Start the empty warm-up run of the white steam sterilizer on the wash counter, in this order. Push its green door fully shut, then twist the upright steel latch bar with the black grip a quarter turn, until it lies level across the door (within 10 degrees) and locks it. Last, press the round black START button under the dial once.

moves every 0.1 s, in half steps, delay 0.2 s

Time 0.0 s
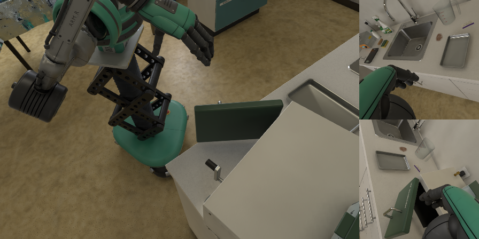C556 R492585346500600500598500482096t515488623i521606624m504606625r487607622l472604602e410594328 L534586415500600499402500517096t515512623i521394624m504394625r487393622l472396602e500563502

hold
R505506504500504500500
R511518511498510499500
R524534521498518496500
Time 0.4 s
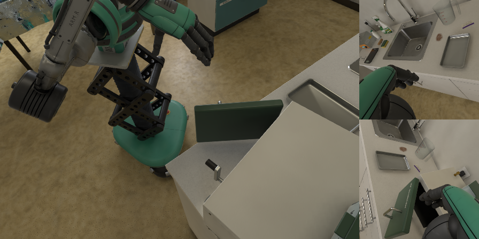C556 R492585346500600500598500482096t515488623i521606624m504606625r487607622l472604602e410594328 L534586415500600499402501517096t515512623i521394624m504394625r487393622l472396602e500563502

R532548530498526496500
R535556536497532495500
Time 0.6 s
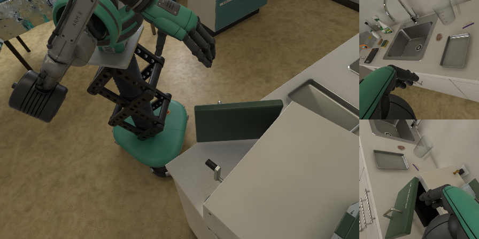C556 R494587348501600499598499478096t515488623i521606624m504606625r487607622l472604602e410594328 L534586415500600499402500517096t515512623i521394624m504394625r487393622l472396602e500563502

R536558539494536495500
R532556540492536494500 L499498502
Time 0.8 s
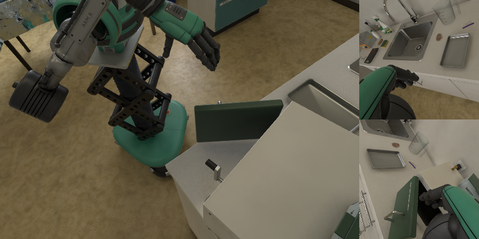C556 R497593351502600498595498468096t515488623i521606624m504606625r487607622l472604602e411594328 L535587415500600499402500517096t515512623i521394624m504394625r487393622l472396602e500563501

R526552538492536494500
R521548535491538493500
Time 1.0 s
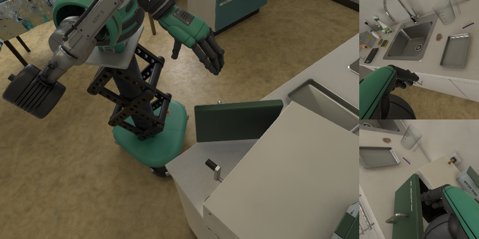C556 R501599355503600495590495456096t515488623i521606624m504606625r487607622l472604602e410590329 L535587415500600499402500517096t515512623i521394624m504394625r487393622l472396602e500563501

R518546529491538493500
R516544525492538491500
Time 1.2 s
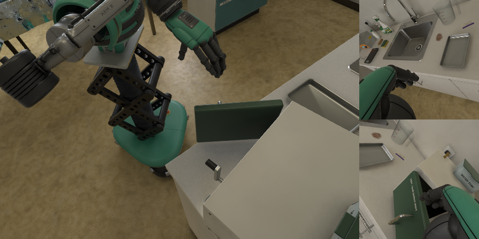C556 R504604358505600491583491445096t515488623i521606624m504606625r487607622l472604602e410582330 L534586415500600499402500517096t515512623i521394624m504394625r487393622l472396602e500563501

R514544521492536491500
R512544514492536491500
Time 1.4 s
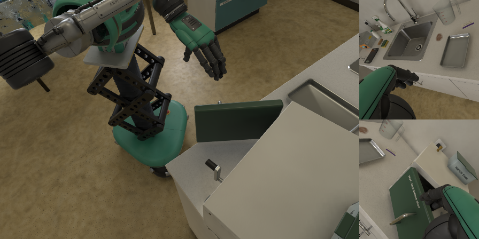C556 R505609361506599487575487435096t515488623i521606624m504606625r487607622l472604602e412572334 L534586415500600499402500517096t515512623i521394624m504394625r487393622l472396602e500563502

R510544510493536492500
R510544503493538492500
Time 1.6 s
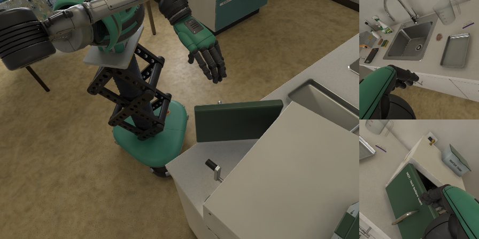C556 R507613363507598483566483427096t515488623i521606624m504606625r487607622l472604602e417563337 L534586415500600499402500517096t515512623i521394624m504394625r487393622l472396602e500563502

R510544497493538489500
R507546491493536489500
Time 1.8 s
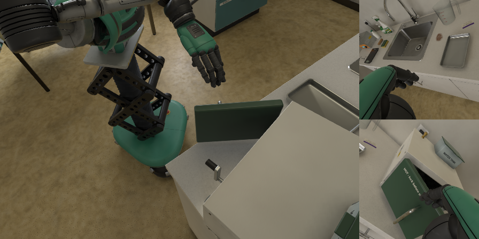C556 R508618364507598480555479419096t515488623i521606624m504606625r487607622l472604602e423557341 L534586415500600499402500517096t515512623i521394624m504394625r487393622l472396602e500563502

R505548484493536489500e563502517
R499544463490524490500e537528489
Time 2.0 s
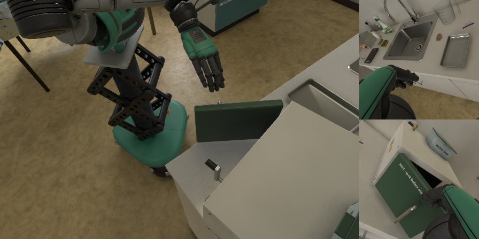C556 R509623363508597476543475413096t515488623i521606624m504606625r487607622l472604602e430554345 L534586415500600499402500517096t515512623i521394624m504394625r487393622l472396602e500563502

R490532436483506489500e493538467
R486522415477492490500
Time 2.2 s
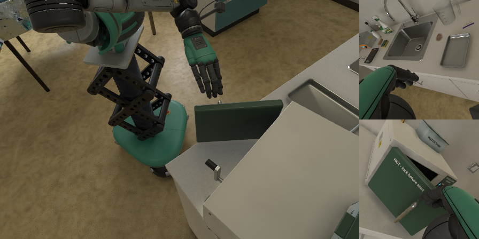C556 R510628361508596472531471409096t515488623i521606624m504606625r487607622l472604602e436553347 L534586415500600499402501517096t515512623i521394624m504394625r487393622l472396602e500563502

R488516409475484490500
R496516408475482490500
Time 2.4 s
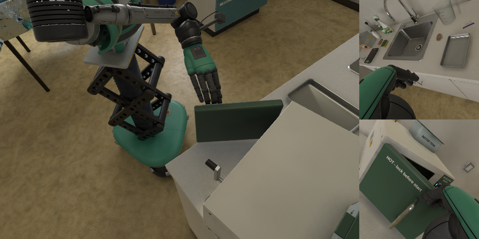C556 R509631353511593466530464412096t515488623i521606624m504606625r488605622l472604602e437557344 L535586415500600499402500517096t515512623i521394624m504394625r487393622l472396602e500563502

R507516411473482489500e458522479
R515516417474482487500e472512490
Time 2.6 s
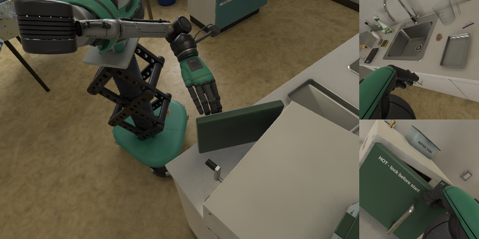C556 R508632343517590459534456417096t515488623i521606624m504606625r488606622l472604602e432560341 L534586415500600499402500517096t515512623i521394624m504394625r487393622l472396602e500563502

R519512428479484488500
R520508442482488491500
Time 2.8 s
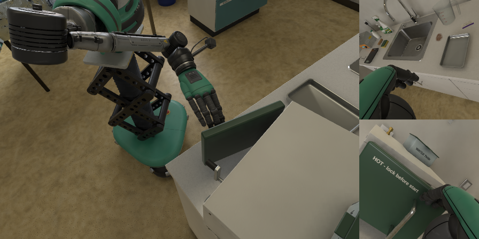C556 R509634334523585452537447424096t515488623i521606624m504606625r488607622l472604602e427563338 L534586415500600499402501517096t515512623i521394624m504394625r487393622l472396602e500563502

R519508454485490490500
R518506461488492493500
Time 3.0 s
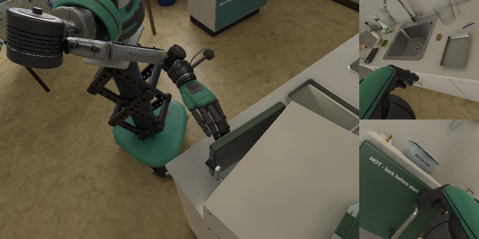C556 R512635327529580448539440430096t515488623i521605624m504606625r488607622l472604602e425564338 L535586415500600499402500517096t515512623i521394624m504394625r487393622l472396602e500563502

R519506466492494494500
R520502472494496495500e511506499
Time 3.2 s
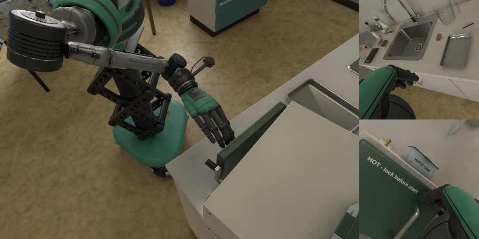C556 R514635322533576445539436434096t515488623i521605624m504606625r488607622l472604602e425565337 L534586415500600499402500517096t515512623i521394624m504394625r487393622l472396602e500563502

R520504475497498498500i501503499e508500499
R520506475
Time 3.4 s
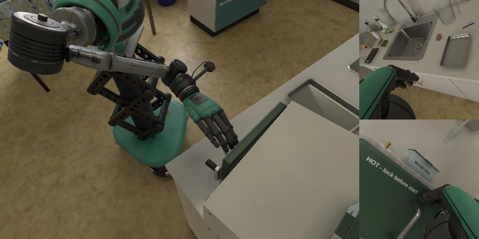C556 R515635320536574443539433437096t515488623i520602625m504606625r488607622l472604602e425566336 L534586415500600499402501517096t515512623i521394624m504394625r487393622l472396602e500563502

Ri502509497
Ri503512496m500503500
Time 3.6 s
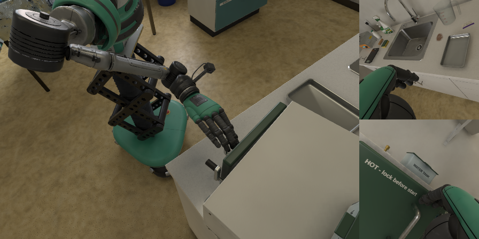C556 R516634319538572442539431439096t515488623i519598626m504605625r488607622l472604602e426566337 L533586416501600499402501517096t515512623i521394624m504394625r487393622l472396602e500563502

Ri503515495
Ri504517494m500505499
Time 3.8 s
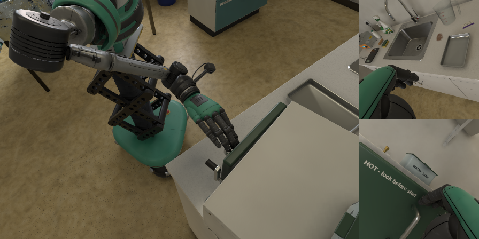C556 R516634319538572441538430440096t515488623i519596627m504603626r488607622l472604602e426566337 L533586416501600499402501517096t515512623i521394624m504394625r487393622l472396602e500563502

Ri504518493
Ri505519493m501505499
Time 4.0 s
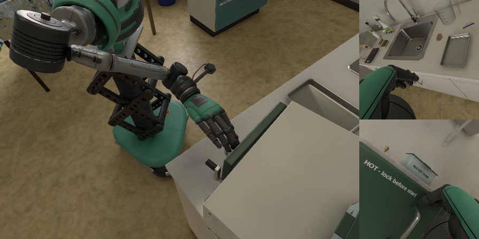C556 R517634318538571441538430440096t515488623i519597627m504604626r488607622l472604602e427566336 L534586416501600499402501517096t515512623i521394624m504394625r487393622l472396602e500563502

R510508485t500502501i504511497m500499500r500498500l500499501
R501506496t500507501i502499498m500492500r500492500l500495503
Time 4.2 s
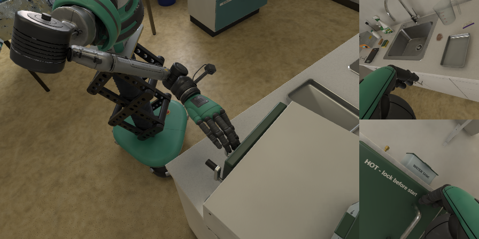C556 R517635318538572441538430439096t515488623i519599626m504606625r488607622l472604602e427566336 L534586416501600499402501517096t515512623i521394624m504394625r487393622l472396602e500563502

R487506510t500512501i501492499m500487500r500488500l500492504
R465502531506500505500t500514501i500488500m500488500r500488500l501492504e477484507
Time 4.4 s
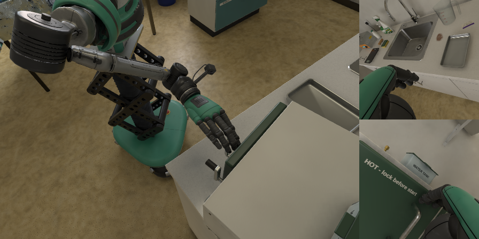C556 R516635318538572441538430439096t515489623i520600626m504606625r488605622l472604603e427566336 L534586416501600499402501517096t515512623i521394624m504394625r487393622l472396602e500563502

R446488546509502502500i500486500m500488500r500488500l501492504e464472513
R446464526517504501500i500499500m500488500r500488500l500492503e440458521
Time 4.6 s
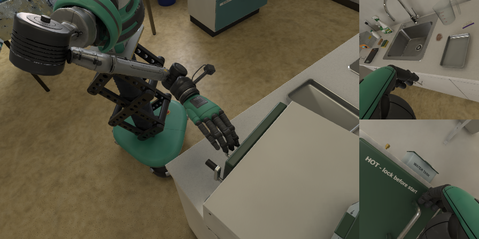C556 R515636319537573442539432438085t515496624i521595625m504596625r488597622l472598606e426566336 L535587415500600499402500517096t515512623i521394624m504394625r487393622l472396602e500563502

R459444493528506500500t500503498i500503500m500488500r500488500l500491502e416448533
R469438468537506499500t500508499m500489500r500490500l500488501e398448545
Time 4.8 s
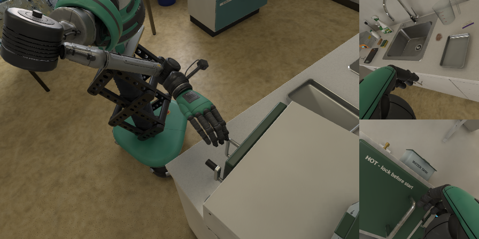C556 R509635324536575445539434436069t515504626i521587625m504589625r488589622l473593608e423564337 L535587415500600500402500517096t515512623i521394624m504394625r487393622l472396602e500563501

R471444459539502495500t500510500m500495500r500495500l500495500e399460550
R468454457537498491500t500502500i500497500m500499500r500499500l500497500e397482543
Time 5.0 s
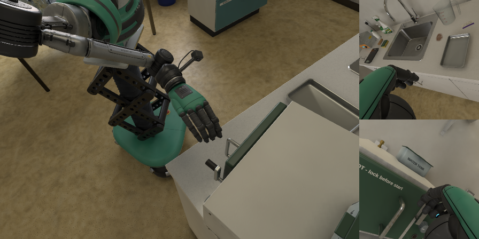C556 R505628322536580452537441428066t515506624i521591625m504581625r488582622l472587609e414558340 L534586416500600499402501517096t515512623i521394624m504394625r487393622l472396602e500563502

R463462460536494487500t500513499i500488500m500497499r500499500l500498500e397504536
R456476465535492482500t500503500i500495500m500498500l500497500e402524527
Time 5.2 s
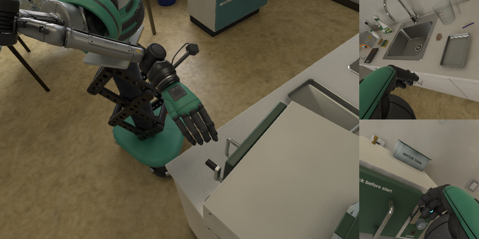C556 R502623318537586464536451420058t515512624i521592625m504578625r488578622l472582609e404554345 L534586415500600499402500517096t515512623i521394624m504394625r487393622l472396602e500563502

R452488467530492478500t500504500i500493500e409534525
R452500470525494471500i500495500r500499500l500499500e420542521
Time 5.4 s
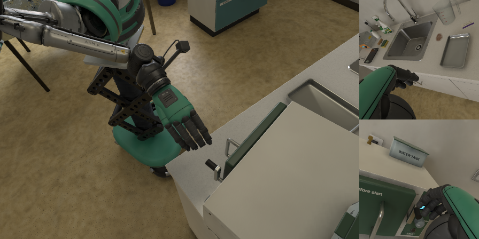C556 R498620315542587476535460416049t515517624i521585625m504577625r488578622l472581609e393554349 L535587415500600499402500517096t515512623i521394624m504394625r487393622l472396602e500563502

R454512471522496469500e430550518
R457518474519502466500i500495500
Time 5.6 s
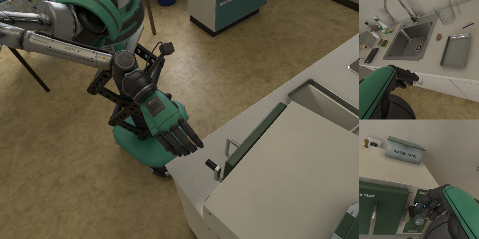C556 R494619312550585486535466413047t515517624i521583625m504576625r488578622l472579609e384558352 L534586415500600499402500517096t515512623i521394624m504394625r487393622l472396602e500563502

R459522475516506467500t501512498i500495499m500497499
R465522480513510467500t499500500i500499500m500501500
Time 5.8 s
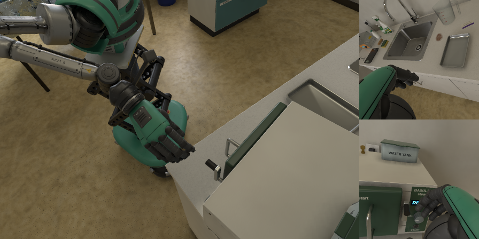C556 R489621309560580493532468411046t515517624i521579625m504576625r488577622l472579609e376563354 L534586415500600499402500517096t515512623i521394624m504394625r487393622l472396602e500563502

R468520482509510469500t500498500i500500501m500501500
R476516489507510475500i500501501
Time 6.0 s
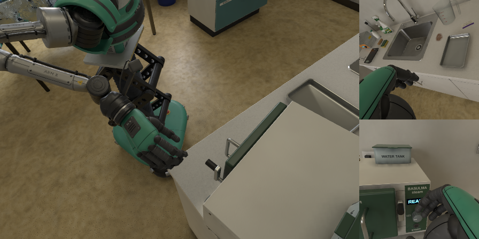C556 R485623306569572496525470408038t516523624i521576625m504575625r488577622l472579609e369571355 L534586415500600499402500517096t515512623i521394624m504394625r487393622l472396602e500563502

R483512492505508484500
R492508497502504491500t500499500
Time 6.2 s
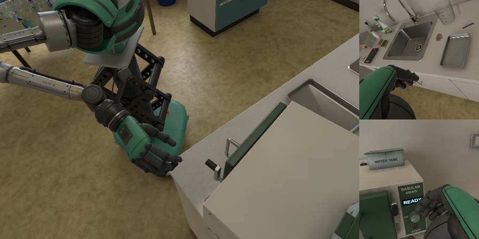C556 R483624305577564495519470406043t515519624i521577626m504576625r488577622l472579609e364580355 L534586415500600499402500517096t515512623i521394624m504394625r487393622l472396602e500563502

hold
R500500500500500500500
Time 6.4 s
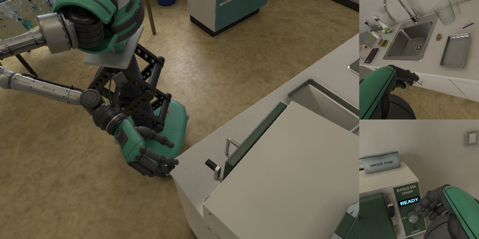C556 R481625304580560494515471405044t515518624i521577626m504576625r488577622l472579609e361586356 L534586415500600499402500517096t515512623i521394624m504394625r487393622l472396602e500563502

hold
Rt500502500i500497499m500498500r500498500l500498500
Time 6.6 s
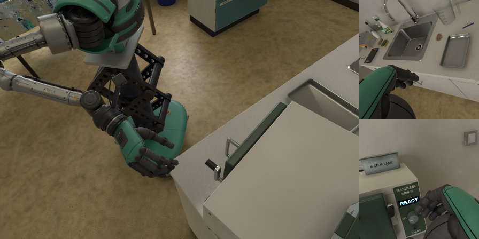C556 R481626304580559494515471406044t515518624i521577626m504576625r488577622l472579609e361589357 L534586415500600499402500517096t515512623i521394624m504394625r487393622l472396602e500563502

R504500501501502496500t500505500i500494499m500496500r500495500l500496500
R509502502500506490500i500495500m500496500r500495500l500496500
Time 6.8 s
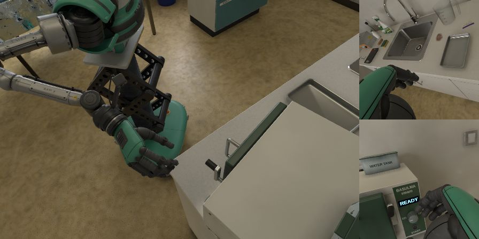C556 R481626304580560494515471405044t515518624i521577626m504576625r488577622l472579609e361588357 L534586415500600499402500517096t515512623i521394624m504394625r487393622l472396602e500563502

R516504505499512482500t500504500i500496500m500496500r500495500l500495500
R521506506499518476500t500503500i500497500m500496500l500496500
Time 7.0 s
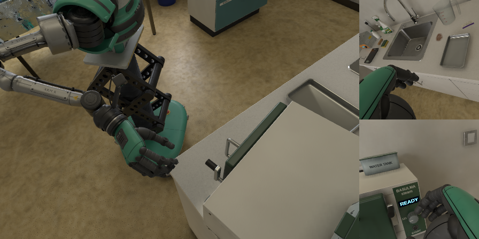C556 R482626304581558493513471405038t515520624i521573625m504574625r488574622l472576609e361589356 L534586415500600499402500517096t515512623i521394624m504394625r487393622l472396602e500563502

R528508507500522474500t500506499i500497500m500499500r500498500
R534508509503526474500t499500500i500499500m500499500
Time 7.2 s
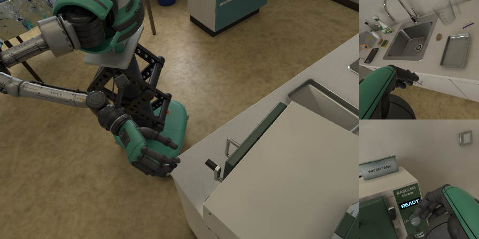C556 R484626304585552489506470405033t515523624i521571625m504571625r488571622l472574609e361595356 L534586415500600499402500517096t515512623i521394624m504394625r487393622l472396602e500563502

R537506511506530477500t500505499i500498500m500499500
R538506510508534481500t501517496i500491498m500494499
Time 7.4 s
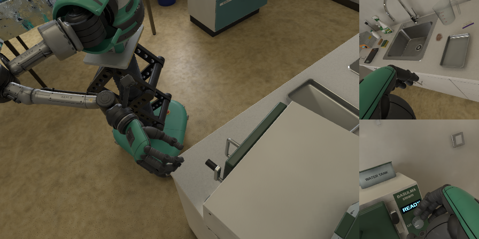C556 R487627305588544482496470405029t515526624i521569625m504570625r488570622l472572609e362604354 L534586415500600499402501517096t515512623i521394624m504394625r487393622l472396602e500563502

R542508502509534489500t500501500i500499500m499500500
R545508495508530493500t500494502i500503501m500501501
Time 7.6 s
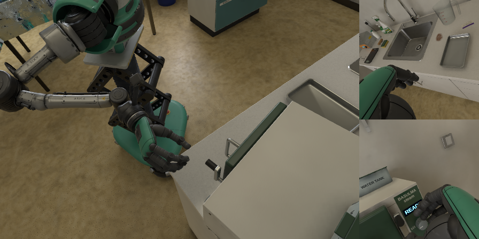C556 R490627305589537473483473405027t515527623i521568625m504569625r488570622l472572609e367611350 L534586415500600499402501517096t515512623i521394624m504394625r487393622l472396602e500563502

R541506484505520497500m500502501
R537504476503510500500t500495501
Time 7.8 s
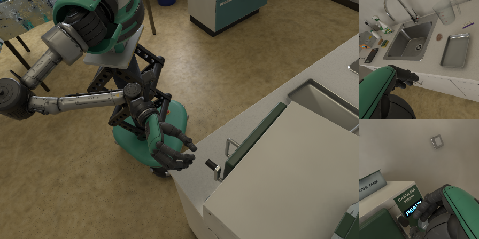C556 R495628305587535464471477407019t515533623i521565625m504568625r488570622l472572609e375612343 L534586415500600499402501517096t515512623i521394624m504394625r487393622l472396602e500563502

R530504472
R524502476
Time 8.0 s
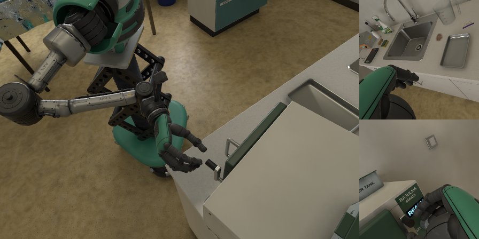C556 R499629303585534460465479409028t515526625i521569626m504569625r488570622l472572609e383611338 L535586415500600499402500517096t515512623i521394624m504394625r487393622l472396602e500563502

R512502484
hold
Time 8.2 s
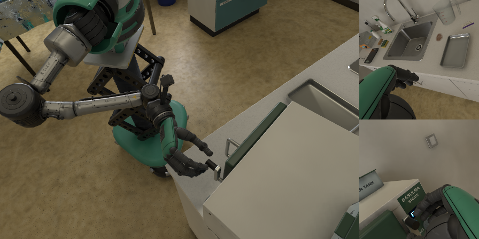C556 R502629300584535459464479409029t515525624i521569626m504569625r488570622l472572609e387610335 L534586415500600499402501517096t515512623i521394624m504394625r487393622l472396602e500563502

hold
R499498502
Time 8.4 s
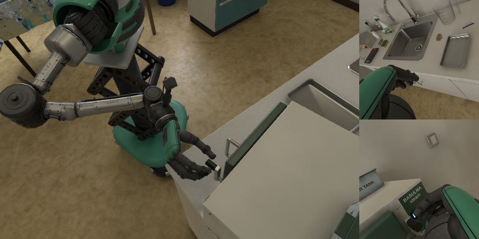C556 R503629299584535459465479409029t515525624i521569626m504569625r488570622l472572609e389610334 L534586415500600499402500517096t515512623i521394624m504394625r487393622l472396602e500563502

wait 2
R503500500t500505500i500494500m500495500r500495500l500495500
hold
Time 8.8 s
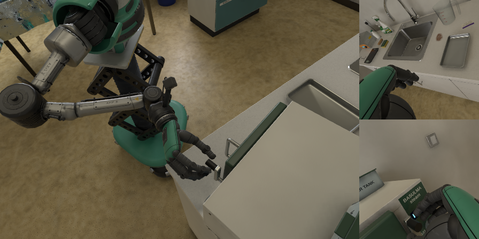C556 R503629299584535459465479409029t515525624i521569626m504569625r488570622l472572609e389610334 L534586415500600499402500517096t515512623i521394624m504394625r487393622l472396602e500563502

Rt500505500i500493500m500495500r500495500l500495500
R502500501t500504500i500493500m500495500r500495500l500495500
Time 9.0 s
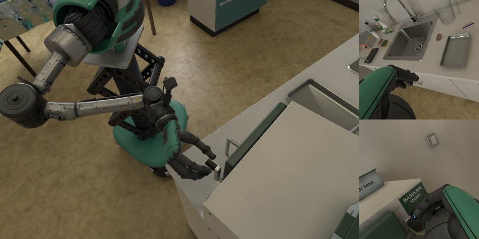C556 R503629299584535459465479409024t515527624i521566626m504566626r488567622l472569609e389610334 L534586415500600499402500517096t515512623i521394624m504394625r487393622l472396602e500563502

R503500502495500503500t500504500i500494500m500495500r500495500l500494500
R506500505491500508500t500505500i500498499m500494500r500495500l500494500
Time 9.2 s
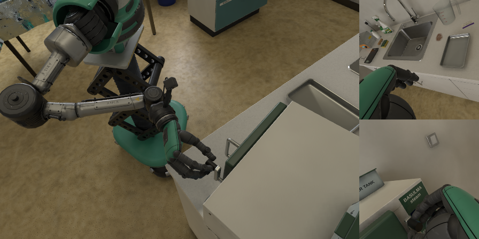C556 R504629299584535459465479409018t515530624i521562626m504563625r488564622l472566609e389610334 L534586415500600499402500517096t515512623i521394624m504394625r487393622l472396602e500563502

R511502511485500516500t499500500i500499499m500494500r500495500l501494500
R516502515478500521500m500494500r500495500l501494500
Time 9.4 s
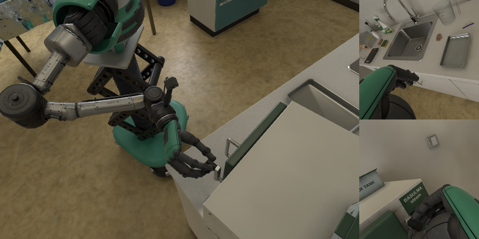C556 R504629299584536458465476409014t515531625i521561627m504560626r488561622l472562609e390609334 L534586415500600499402501517096t515512623i521394624m504394625r487393622l472396602e500563502

R519504518473500525500t500506498i500492498m500499499r500494500l500495500
R519506518470500528500t501517495i499488497m500497497
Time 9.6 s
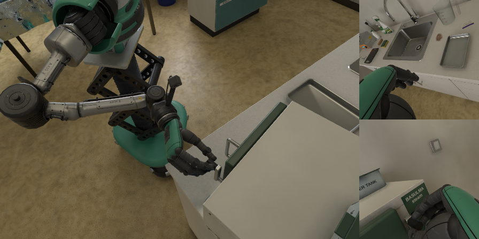C556 R504630300581538456466469411013t515532625i521563626m504557626r488558622l472559609e391609333 L534586415500600499402501517096t515512623i521394624m504394625r487393622l472396602e500563501

R518508519472500529500t503525491i499484495m500495496
R516510518472500529500t503525490i499483494m501493497
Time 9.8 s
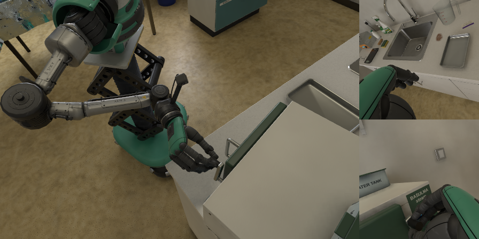C556 R506630301578540452469458415012t515532624i521561626m504557626r488554622l472555609e395607332 L534586415500600499402501517096t515512623i521394624m504394625r487393622l472396602e500563502

R518512516472498529500m501493497
R516514515471498530500i499482493
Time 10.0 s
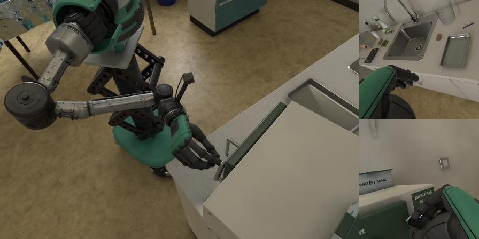C556 R508631303573543448474447420010t515535624i521562626m503557625r488553622l472555609e398606331 L534586415500600499402501517096t515512623i521394624m504394625r487393622l472396602e500563502

R516516515472498529500
R516518515472500529500
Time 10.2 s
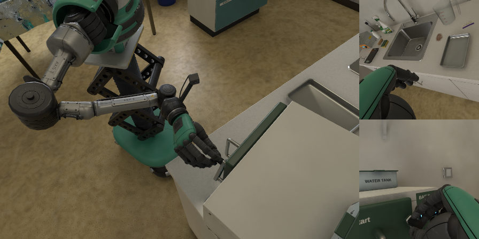C556 R509632304569545443480437425009t515535624i522561626m504557625r488553622l472555609e402605330 L534586415500600499402501517096t515512623i521394624m504394625r487393622l472396602e500563502

R514518514472500529500
R511520511472500529500
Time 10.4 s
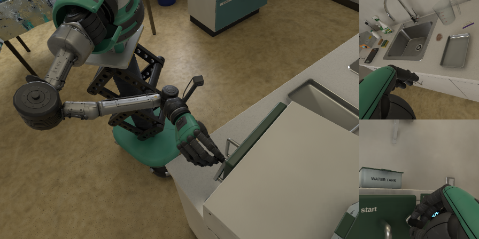C556 R510633305565545439486428432009t515535624i523561626m504557625r488553622l472555609e405604329 L534586415500600499402501517096t515512623i521394624m504394625r487393622l472396602e500563502

R510520510472498529500
R510522510472498529500
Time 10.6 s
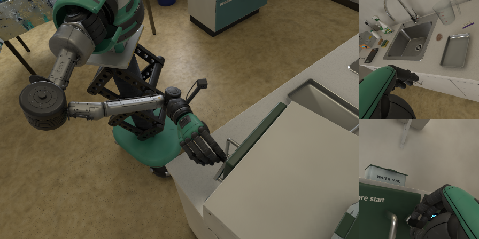C556 R511635306560545434494420440009t514535624i523561626m504557625r488553622l472555609e408604328 L534586415500600499402501517096t515512623i521394624m504394625r487393622l472396602e500563502

R508524509472500529500
R507524508472500529500
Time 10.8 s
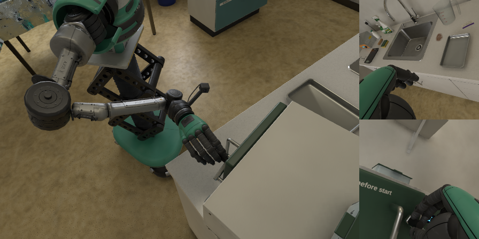C556 R512637307556543429502414449009t514535624i523561626m504557625r488553622l472555609e411603328 L534586415500600499402501517096t515512623i521394624m504394625r487393622l472396602e500563502

R506522505475500529500
R505522504477500525500
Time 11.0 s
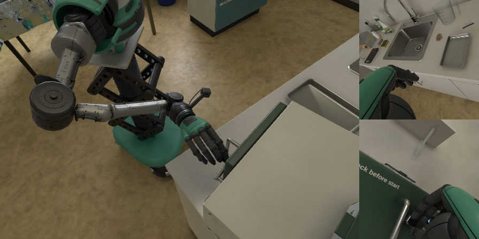C556 R512639308551541425511410458009t514535624i523561626m504557625r488553622l472555609e414604328 L534586415500600499402501517096t515512623i521394624m504394625r487393622l472396602e500563502

R502518501481500521500t506523491
R502514501488500516500
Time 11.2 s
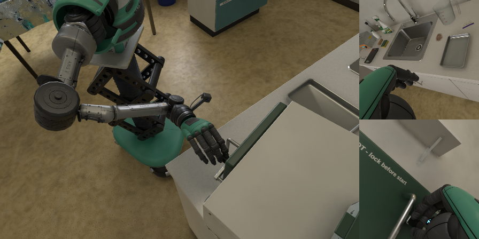C556 R513641308547539421519408466009t513535624i523560626m504557625r488553622l472555609e416604328 L534586415500600499402501517096t515512623i521394624m504394625r487393622l472396602e500563502

R502508501495500509500
hold
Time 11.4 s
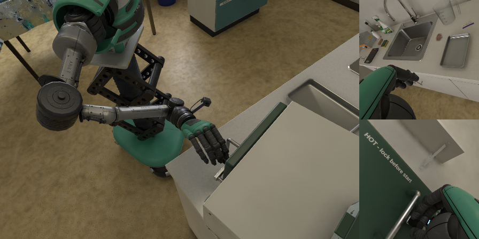C556 R513642308545536418525407473009t513535624i523560626m504557625r488553622l472555609e417604328 L534586415500600499402501517096t515512623i521394624m504394625r487393622l472396602e500563502

hold
R499506502503500500500t505517494i498486495m500494498
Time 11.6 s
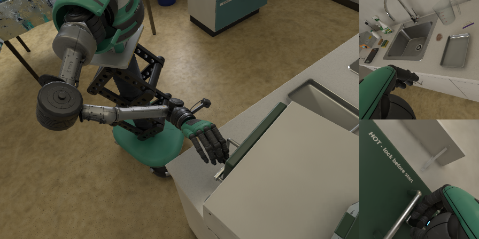C556 R513642308544535418527407474009t514536624i523561626m504558625r488553622l472555609e417604328 L534586415500600499402501517096t515512623i521394624m504394625r487393622l472396602e500563502

R496504505506500499500t502506498i499495498m500498499
R495502506507500498500t500499500i500501500m500501500r500501500l500501500
R493500505507500498500t499498500r500502500l500502500
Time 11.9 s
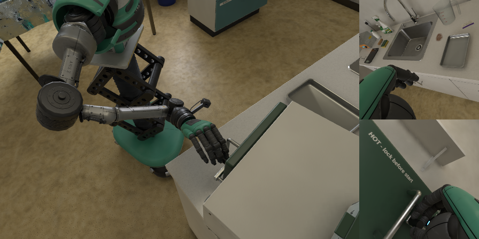C556 R513642308545535418526407474009t514536624i523562626m504558626r488553622l472555609e417604328 L534586415500600499402501517096t515512623i521394624m504394625r487393622l472396602e500563502

R491496508507500495500t499497500i500500499m501500499r500503500l500503500
R484496513507500495500t499497500i500501499m501500499r500503500l500503500
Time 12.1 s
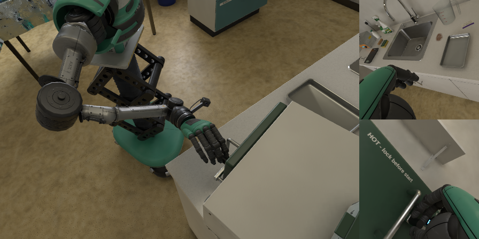C556 R512642309545537419526407472012t515535624i523564626m503561626r488553622l472555609e417604328 L535587415500600499401500517096t515512623i521394624m504394625r487393622l472396602e500563502

R468500521507500498500t500494500i500504499m500504499r500507500l500507500
R454506522509500502500t500493500i499506500m500508499r500512500l500509500
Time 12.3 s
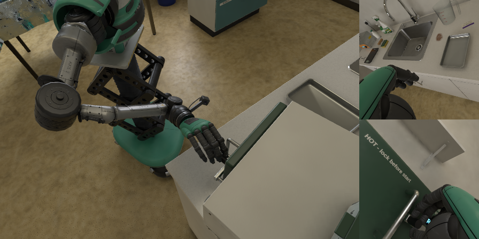C556 R511642310546538420524408470014t514533624i523564626m504561626r488555622l472557609e416604328 L535586415500600499401500517096t515512623i521394624m504394625r487393622l472396602e500563502

R446522501517498511500t501494500i499504500r500511500l500508500
R446538472524496519500i498501500m500503500l501508500
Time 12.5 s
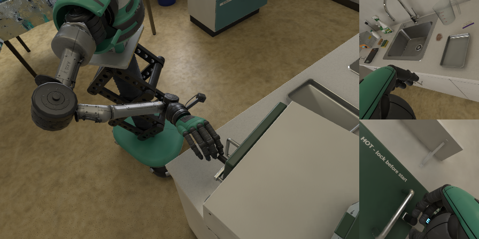C556 R508643312546540421524408468020t514530624i523567625m504563625r488559622l472561609e413604328 L534586415500600499402500517096t515512623i521394624m504394625r487393622l472396602e500563502

R444548451527494524500i499499500e407490521
R445550447527494524500
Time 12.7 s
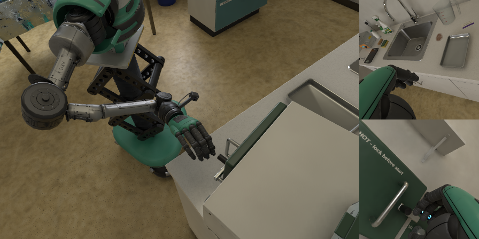C556 R502646312545547424528412462028t515526624i522569625m504569625r488567622l472566609e407604329 L535586415500600499402500517096t515512623i521394624m504394625r487393622l472396602e500563502

R447548448527494524500
R452546454525494520500
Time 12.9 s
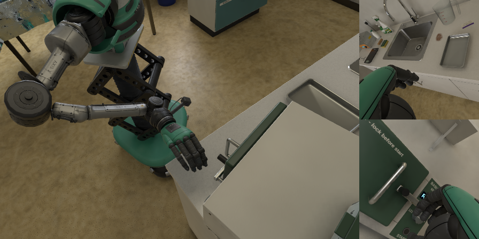C556 R497651306542558430536419455028t515526624i522569625m504568625r488568622l473570609e397604331 L534586415500600499402500517096t515512623i521394624m504394625r487393622l472396602e500563502

R461536462519496515500
R473526473514496511500
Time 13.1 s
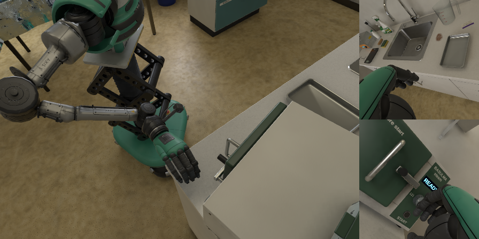C556 R491657301538567437544427448028t515526624i522568625m504568625r488568622l473571609e389602334 L534586415500600499402500517096t515512623i521394624m504394625r487393622l472396602e500563502

R486512486
hold
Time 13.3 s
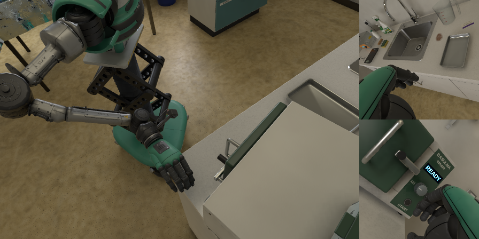C556 R487660298535573441548432444028t515526624i522568625m504568625r488568622l473571609e384601336 L534586415500600499402500517096t515512623i521394624m504394625r487393622l472396602e500563502

hold
hold
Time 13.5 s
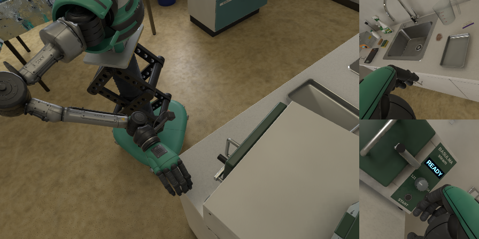C556 R486661297535575443549434443028t515526624i522568625m504568625r488568622l473571609e383600337 L534586415500600499402500517096t515512623i521394624m504394625r487393622l472396602e500563502

Rt504502501i500504501m500501501
R500500500t527514498i501523500m500514504r499505501l499501500
Rt547533486i503547493m500539503r498527502l496510499
Rt546550469i504564475m500567488r497548496l493524496
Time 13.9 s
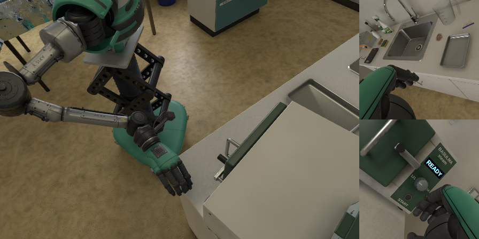C556 R486661297535575443549434443028t516526624i522569626m504568625r488568622l473571609e382600337 L534586415500600499402500517096t515512623i521394624m504394625r487393622l472396602e500563502

Rt521558458i504548474m500562479r496564478l490539485
Rt494548463i502524482m501543475r497545478l492537481
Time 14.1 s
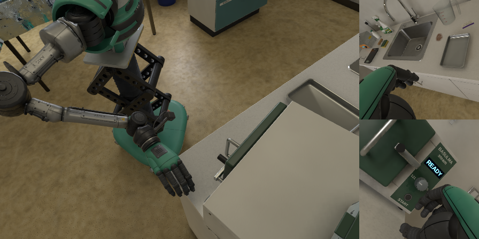C556 R486662297535575443549434443035t543538622i523592626m504585630r487577624l471573609e383600337 L534586415500600499402500517096t515512623i521394624m504394625r487393622l472396602e500563502

Rt486529477i501507493
Rt495509491i500501500m500505495
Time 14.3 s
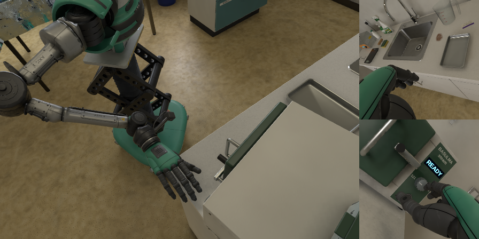C556 R486661297535575443549434443043t571575596i526634607m504633619r484618618l465595605e383600337 L534586415500600499402500517096t515512623i521394624m504394625r487393622l472396602e500563502

Rt496498504i501494506m500475517r501492507l500501499
Rt493489514i502483514m500419517r503451519l503477513
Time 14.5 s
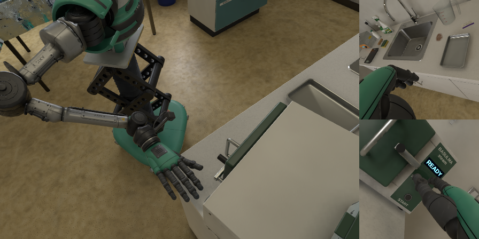C556 R486661297535575443549434444030t561600577i526640601m504650605r483639603l461617592e383600337 L534586415500600499402500517096t515512623i521394624m504394625r487393622l472396602e500563502

Rt484483517i503481514m501395477r506407496l511435507
Rt478480515i502480513m501423441r506412450l516423475
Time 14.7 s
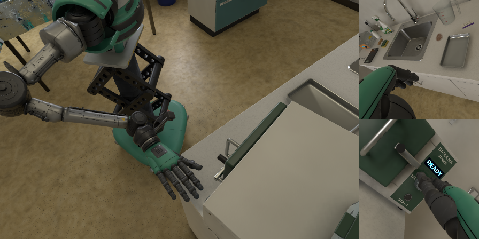C556 R486661297535575443549434444026t559601576i527639602m504645610r483638604l461618590e383600337 L534586415500600499402500517096t515512623i521394624m504394625r487393622l472396602e500563502

Rt482487508i500486508r505450442l511447453
Rt489494502i499490505m500497475l508483462
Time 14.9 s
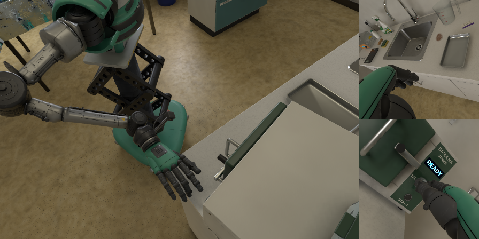C556 R486661297535575443549434443000t551592588i528626613m505570620r485586621l466589604e383600337 L534586415500600499402500517096t515512623i521394624m504394625r487393622l472396602e500563502

Rt497498500m500500493r500500491
Rt500498499r500501494l501501495
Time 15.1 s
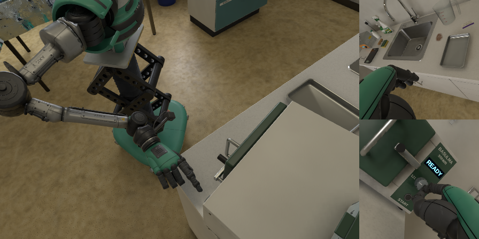C556 R486662297535575443549434443000t536581595i529615620m505540571r490536572l476537573e383600337 L534586415500600499402500517096t515512623i521394624m504394625r487393622l472396602e500563502

R502506497i500499500l500501496
R506518489r500501497l500500498
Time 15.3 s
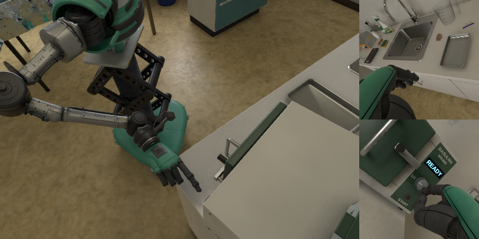C556 R486661297535575443549434443000t533580595i528611621m505540565r490536563l478536559e383600337 L534586415500600499402500517096t515512623i521394624m504394625r487393622l472396602e500563502

R512530482t499499500l500500498
R517540475l500500499
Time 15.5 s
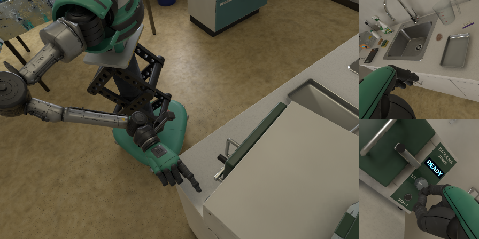C556 R486662297535575443549434443000t533579594i528610622m505540564r490537560l478537556e383600337 L534586415500600499402500517096t515512623i521394624m504394625r487393622l472396602e500563502

R520538472
R522526472
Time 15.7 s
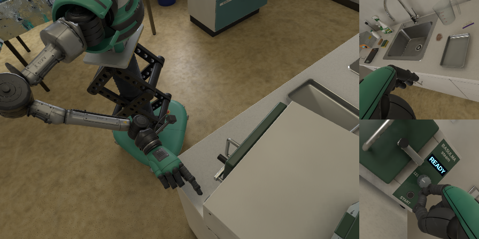C556 R487665295535574443549434444000t533578594i528610621m505540564r490537559l478537555e386601335 L534586415500600499402501517096t515512623i521394624m504394625r487393622l472396602e500563502

R521512476
R518504484
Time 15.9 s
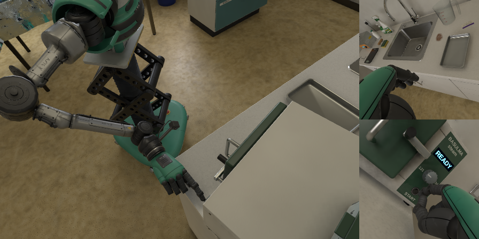C556 R489669292535575443549434444000t533578594i528610621m505540564r490537559l478537554e390602333 L534586415500600499402500517096t515512623i521394624m504394625r487393622l472396602e500563502

R516500487
R513498487
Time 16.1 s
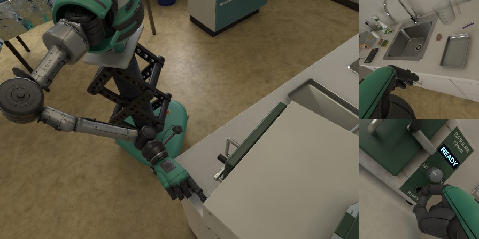C556 R492671289535575443549434444000t533578594i528610621m505540564r490537559l478537554e393602332 L534586415500600499402500517096t515512623i521394624m504394625r487393622l472396602e500563502

R510498490
R506500492
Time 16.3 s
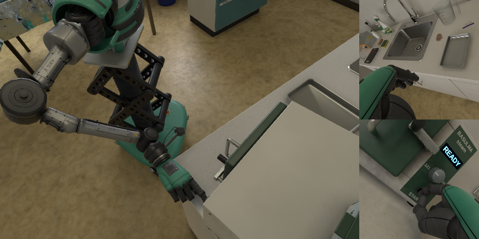C556 R493671288535575443549434444000t533578594i528610621m505540564r490537559l478537554e395602331 L534586415500600499402500517096t515512623i521394624m504394625r487393622l472396602e500563502

R497502500i501504499
R484502513
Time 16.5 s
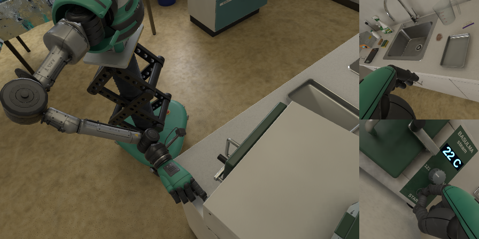C556 R494670287535574443549433444000t533578594i528607622m505540564r490537559l478537554e396602331 L534586415500600499402501517096t515512623i521394624m504394625r487393622l472396602e500563502

R470492525i501505498
R456476534i500501499
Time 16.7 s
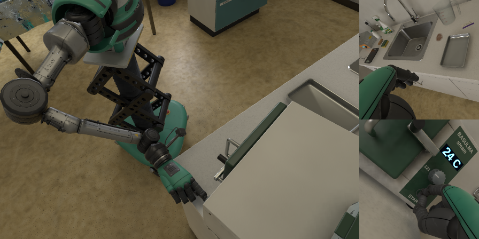C556 R494670287536574443549433444000t533578594i528607622m505540564r490537559l478537554e395602331 L534586415500600499402501517096t515512623i521394624m504394625r487393622l472396602e500563502

R445456538
R437434534e410484549
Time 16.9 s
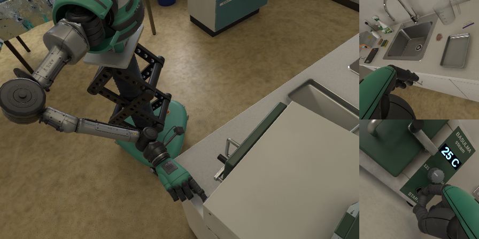C556 R491670289535574443549434444000t533578594i529611621m505540564r490537559l478537554e393602332 L535587415500600499401500517096t515512623i521394624m504394625r487393622l472396602e500563502

R438422530e404478560
R440422527
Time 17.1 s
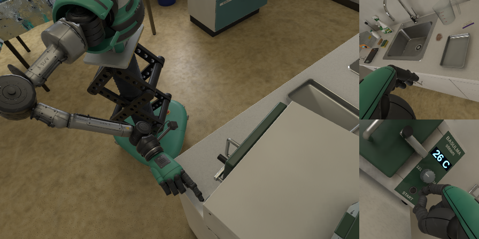C556 R486666293535574443549434444000t533578594i529610621m505540564r490537559l478537554e385600335 L535586415500600499402500517096t515512623i521394624m504394625r487393622l472396602e500563502

R449434523
R461452517i500499501
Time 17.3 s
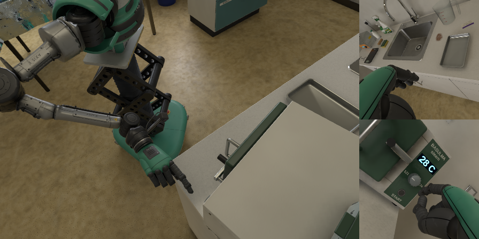C556 R479658297535575443549434443000t533578594i529610621m505540564r490537559l478537554e375598341 L534587415500600499402500517096t515512623i521394624m504394625r487393622l472396602e500563502

R477470510
R492486504
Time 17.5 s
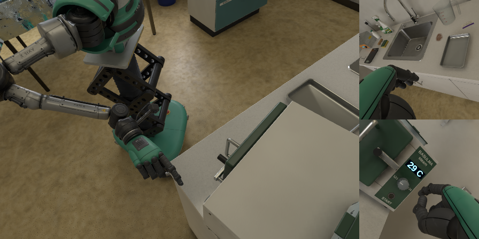C556 R474651299535575443549434444000t532578594i529610621m505540564r490537559l478537554e368595348 L534586415500600499402500517096t515512623i521394624m504394625r487393622l472396602e500563502

hold
R500500500
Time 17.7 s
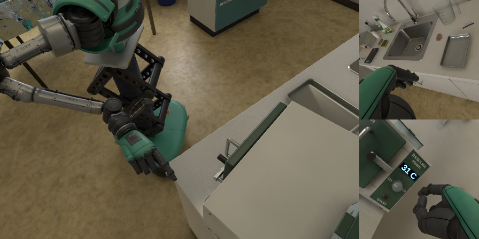C556 R471648301535575443549434444000t532578594i529610621m505540564r490537559l478537554e365593351 L534586415500600499402500517096t515512623i521394624m504394625r487393622l472396602e500563502

hold
Rt500499503i499500500m500500501
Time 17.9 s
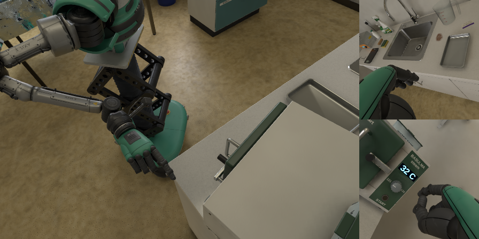C556 R471647301535575443549434444000t532578594i529610622m505540564r490537559l478537554e364593351 L534586415500600499402500517096t515512623i521394624m504394625r487393622l472396602e500563502

Rt499485516i498499501m500498512r500498504l501500501
Rt494456530i495498502m500510541r500496524l502495512
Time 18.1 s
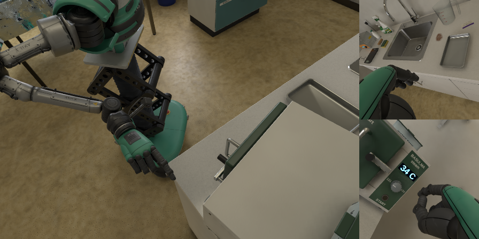C556 R471647300535575443549434444000t532578594i529609622m505540564r490537559l478537554e364593352 L534586415500600499402500517096t515512623i521394624m504394625r487393622l472396602e500563502

Rt489429527i494497502m499541556r497526557l500506540
Rt486429513i495497502m499565545r497557557l495540552
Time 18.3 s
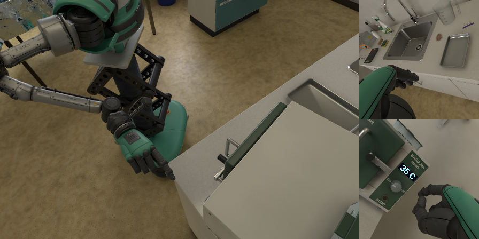C556 R471647301535575443549434444000t532575599i528609622m505539567r490537560l478537554e364593352 L534586415500600499402500517096t515512623i521394624m504394625r487393622l472396602e500563502

Rt488451500m499555520r498570534l493567535
Rt492475495m499528503r500542508l495560507
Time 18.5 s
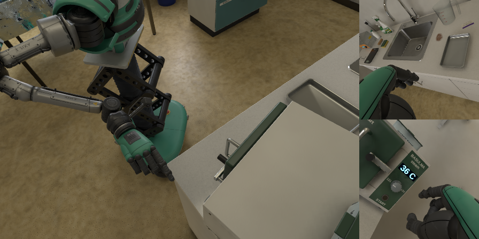C556 R471647301535575443549434444026t528538624i524608623m505549605r490535588l478531571e364593352 L534586415500600499402500517096t515512623i521394624m504394625r487393622l472396602e500563502

Ri499500500m500510499r500518498l497530494
Rr500508498l499511495
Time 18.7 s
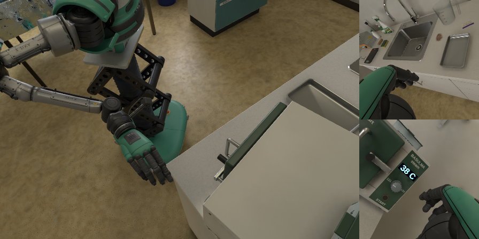C556 R471647301535575443549434444089t519497626i522606624m504596626r487585624l476572610e364593352 L534586415500600499402500517096t515512623i521394624m504394625r487393622l472396602e500563502

Rt500499500m500503500
hold
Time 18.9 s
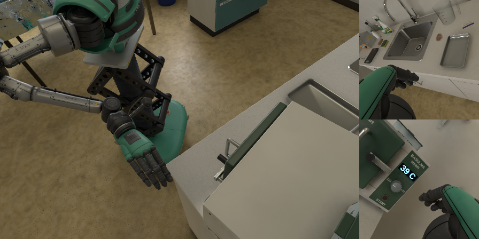C556 R471647301535575443549434444096t515489623i521604625m504604625r488601623l472601604e364593352 L534586415500600499402500517096t515512623i521394624m504394625r487393622l472396602e500563502

hold
hold
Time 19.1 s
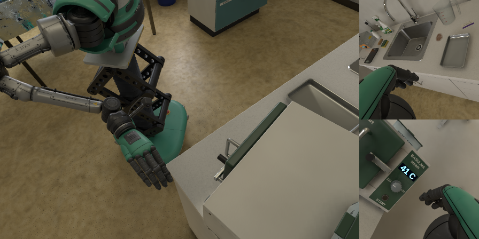C556 R471647301535575443549434444096t515487623i521605624m504606625r488606622l472604603e364593352 L534586415500600499402500517096t515512623i521394624m504394625r487393622l472396602e500563502

hold
hold
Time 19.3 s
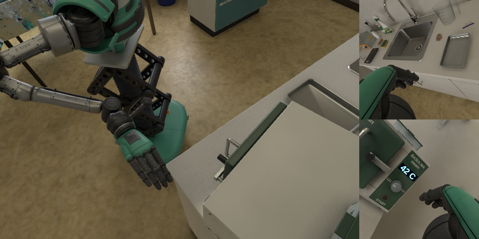C556 R471647301535575443549434444096t515487623i521606624m504607625r488607621l472604602e364593352 L534586415500600499402500517096t515512623i521394624m504394625r487393622l472396602e500563502

hold
hold
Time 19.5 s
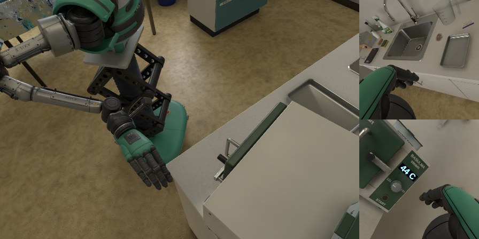C556 R471647301535575443549434444096t515488623i521606624m504607625r488607621l471604602e364593352 L534586415500600499402500517096t515512623i521394624m504394625r487393622l472396602e500563502

hold
hold
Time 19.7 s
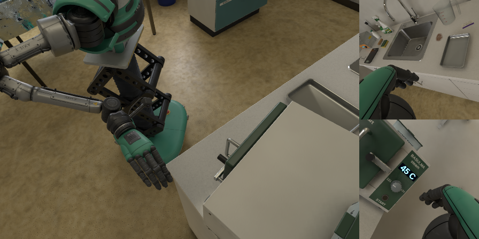C556 R471647301535575443549434444096t515488623i521606624m504607625r488607621l471604602e364593352 L534586415500600499402500517096t515512623i521394624m504394625r487393622l472396602e500563502

hold
hold
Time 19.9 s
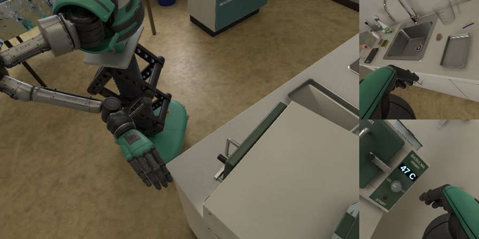C556 R471647301535575443549434444096t515488623i521606624m504607625r488607621l472604602e364593352 L534586415500600499402500517096t515512623i521394624m504394625r487393622l472396602e500563502

hold
hold
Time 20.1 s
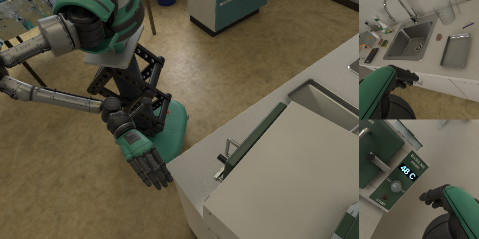C556 R471647301535575443549434444096t515488623i521606624m504607625r488607621l472604602e364593352 L534586415500600499402500517096t515512623i521394624m504394625r487393622l472396602e500563502

hold
hold
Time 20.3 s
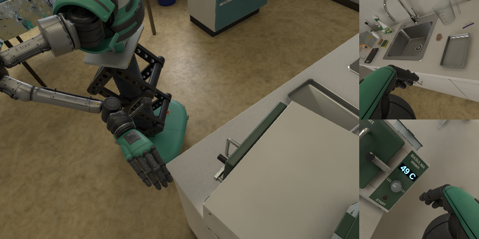C556 R471647301535575443549434444096t515488623i521606624m504607625r488607621l472604602e364593352 L534586415500600499402500517096t515512623i521394624m504394625r487393622l472396602e500563502

hold
hold
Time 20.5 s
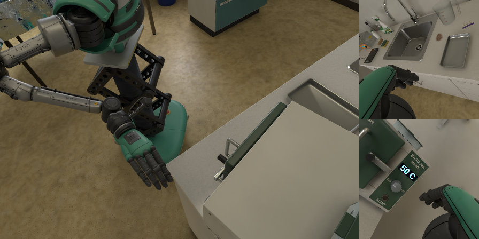C556 R471647301535575443549434444096t515488623i521606624m504607625r488607621l472604602e364593352 L534586415500600499402500517096t515512623i521394624m504394625r487393622l472396602e500563502

done
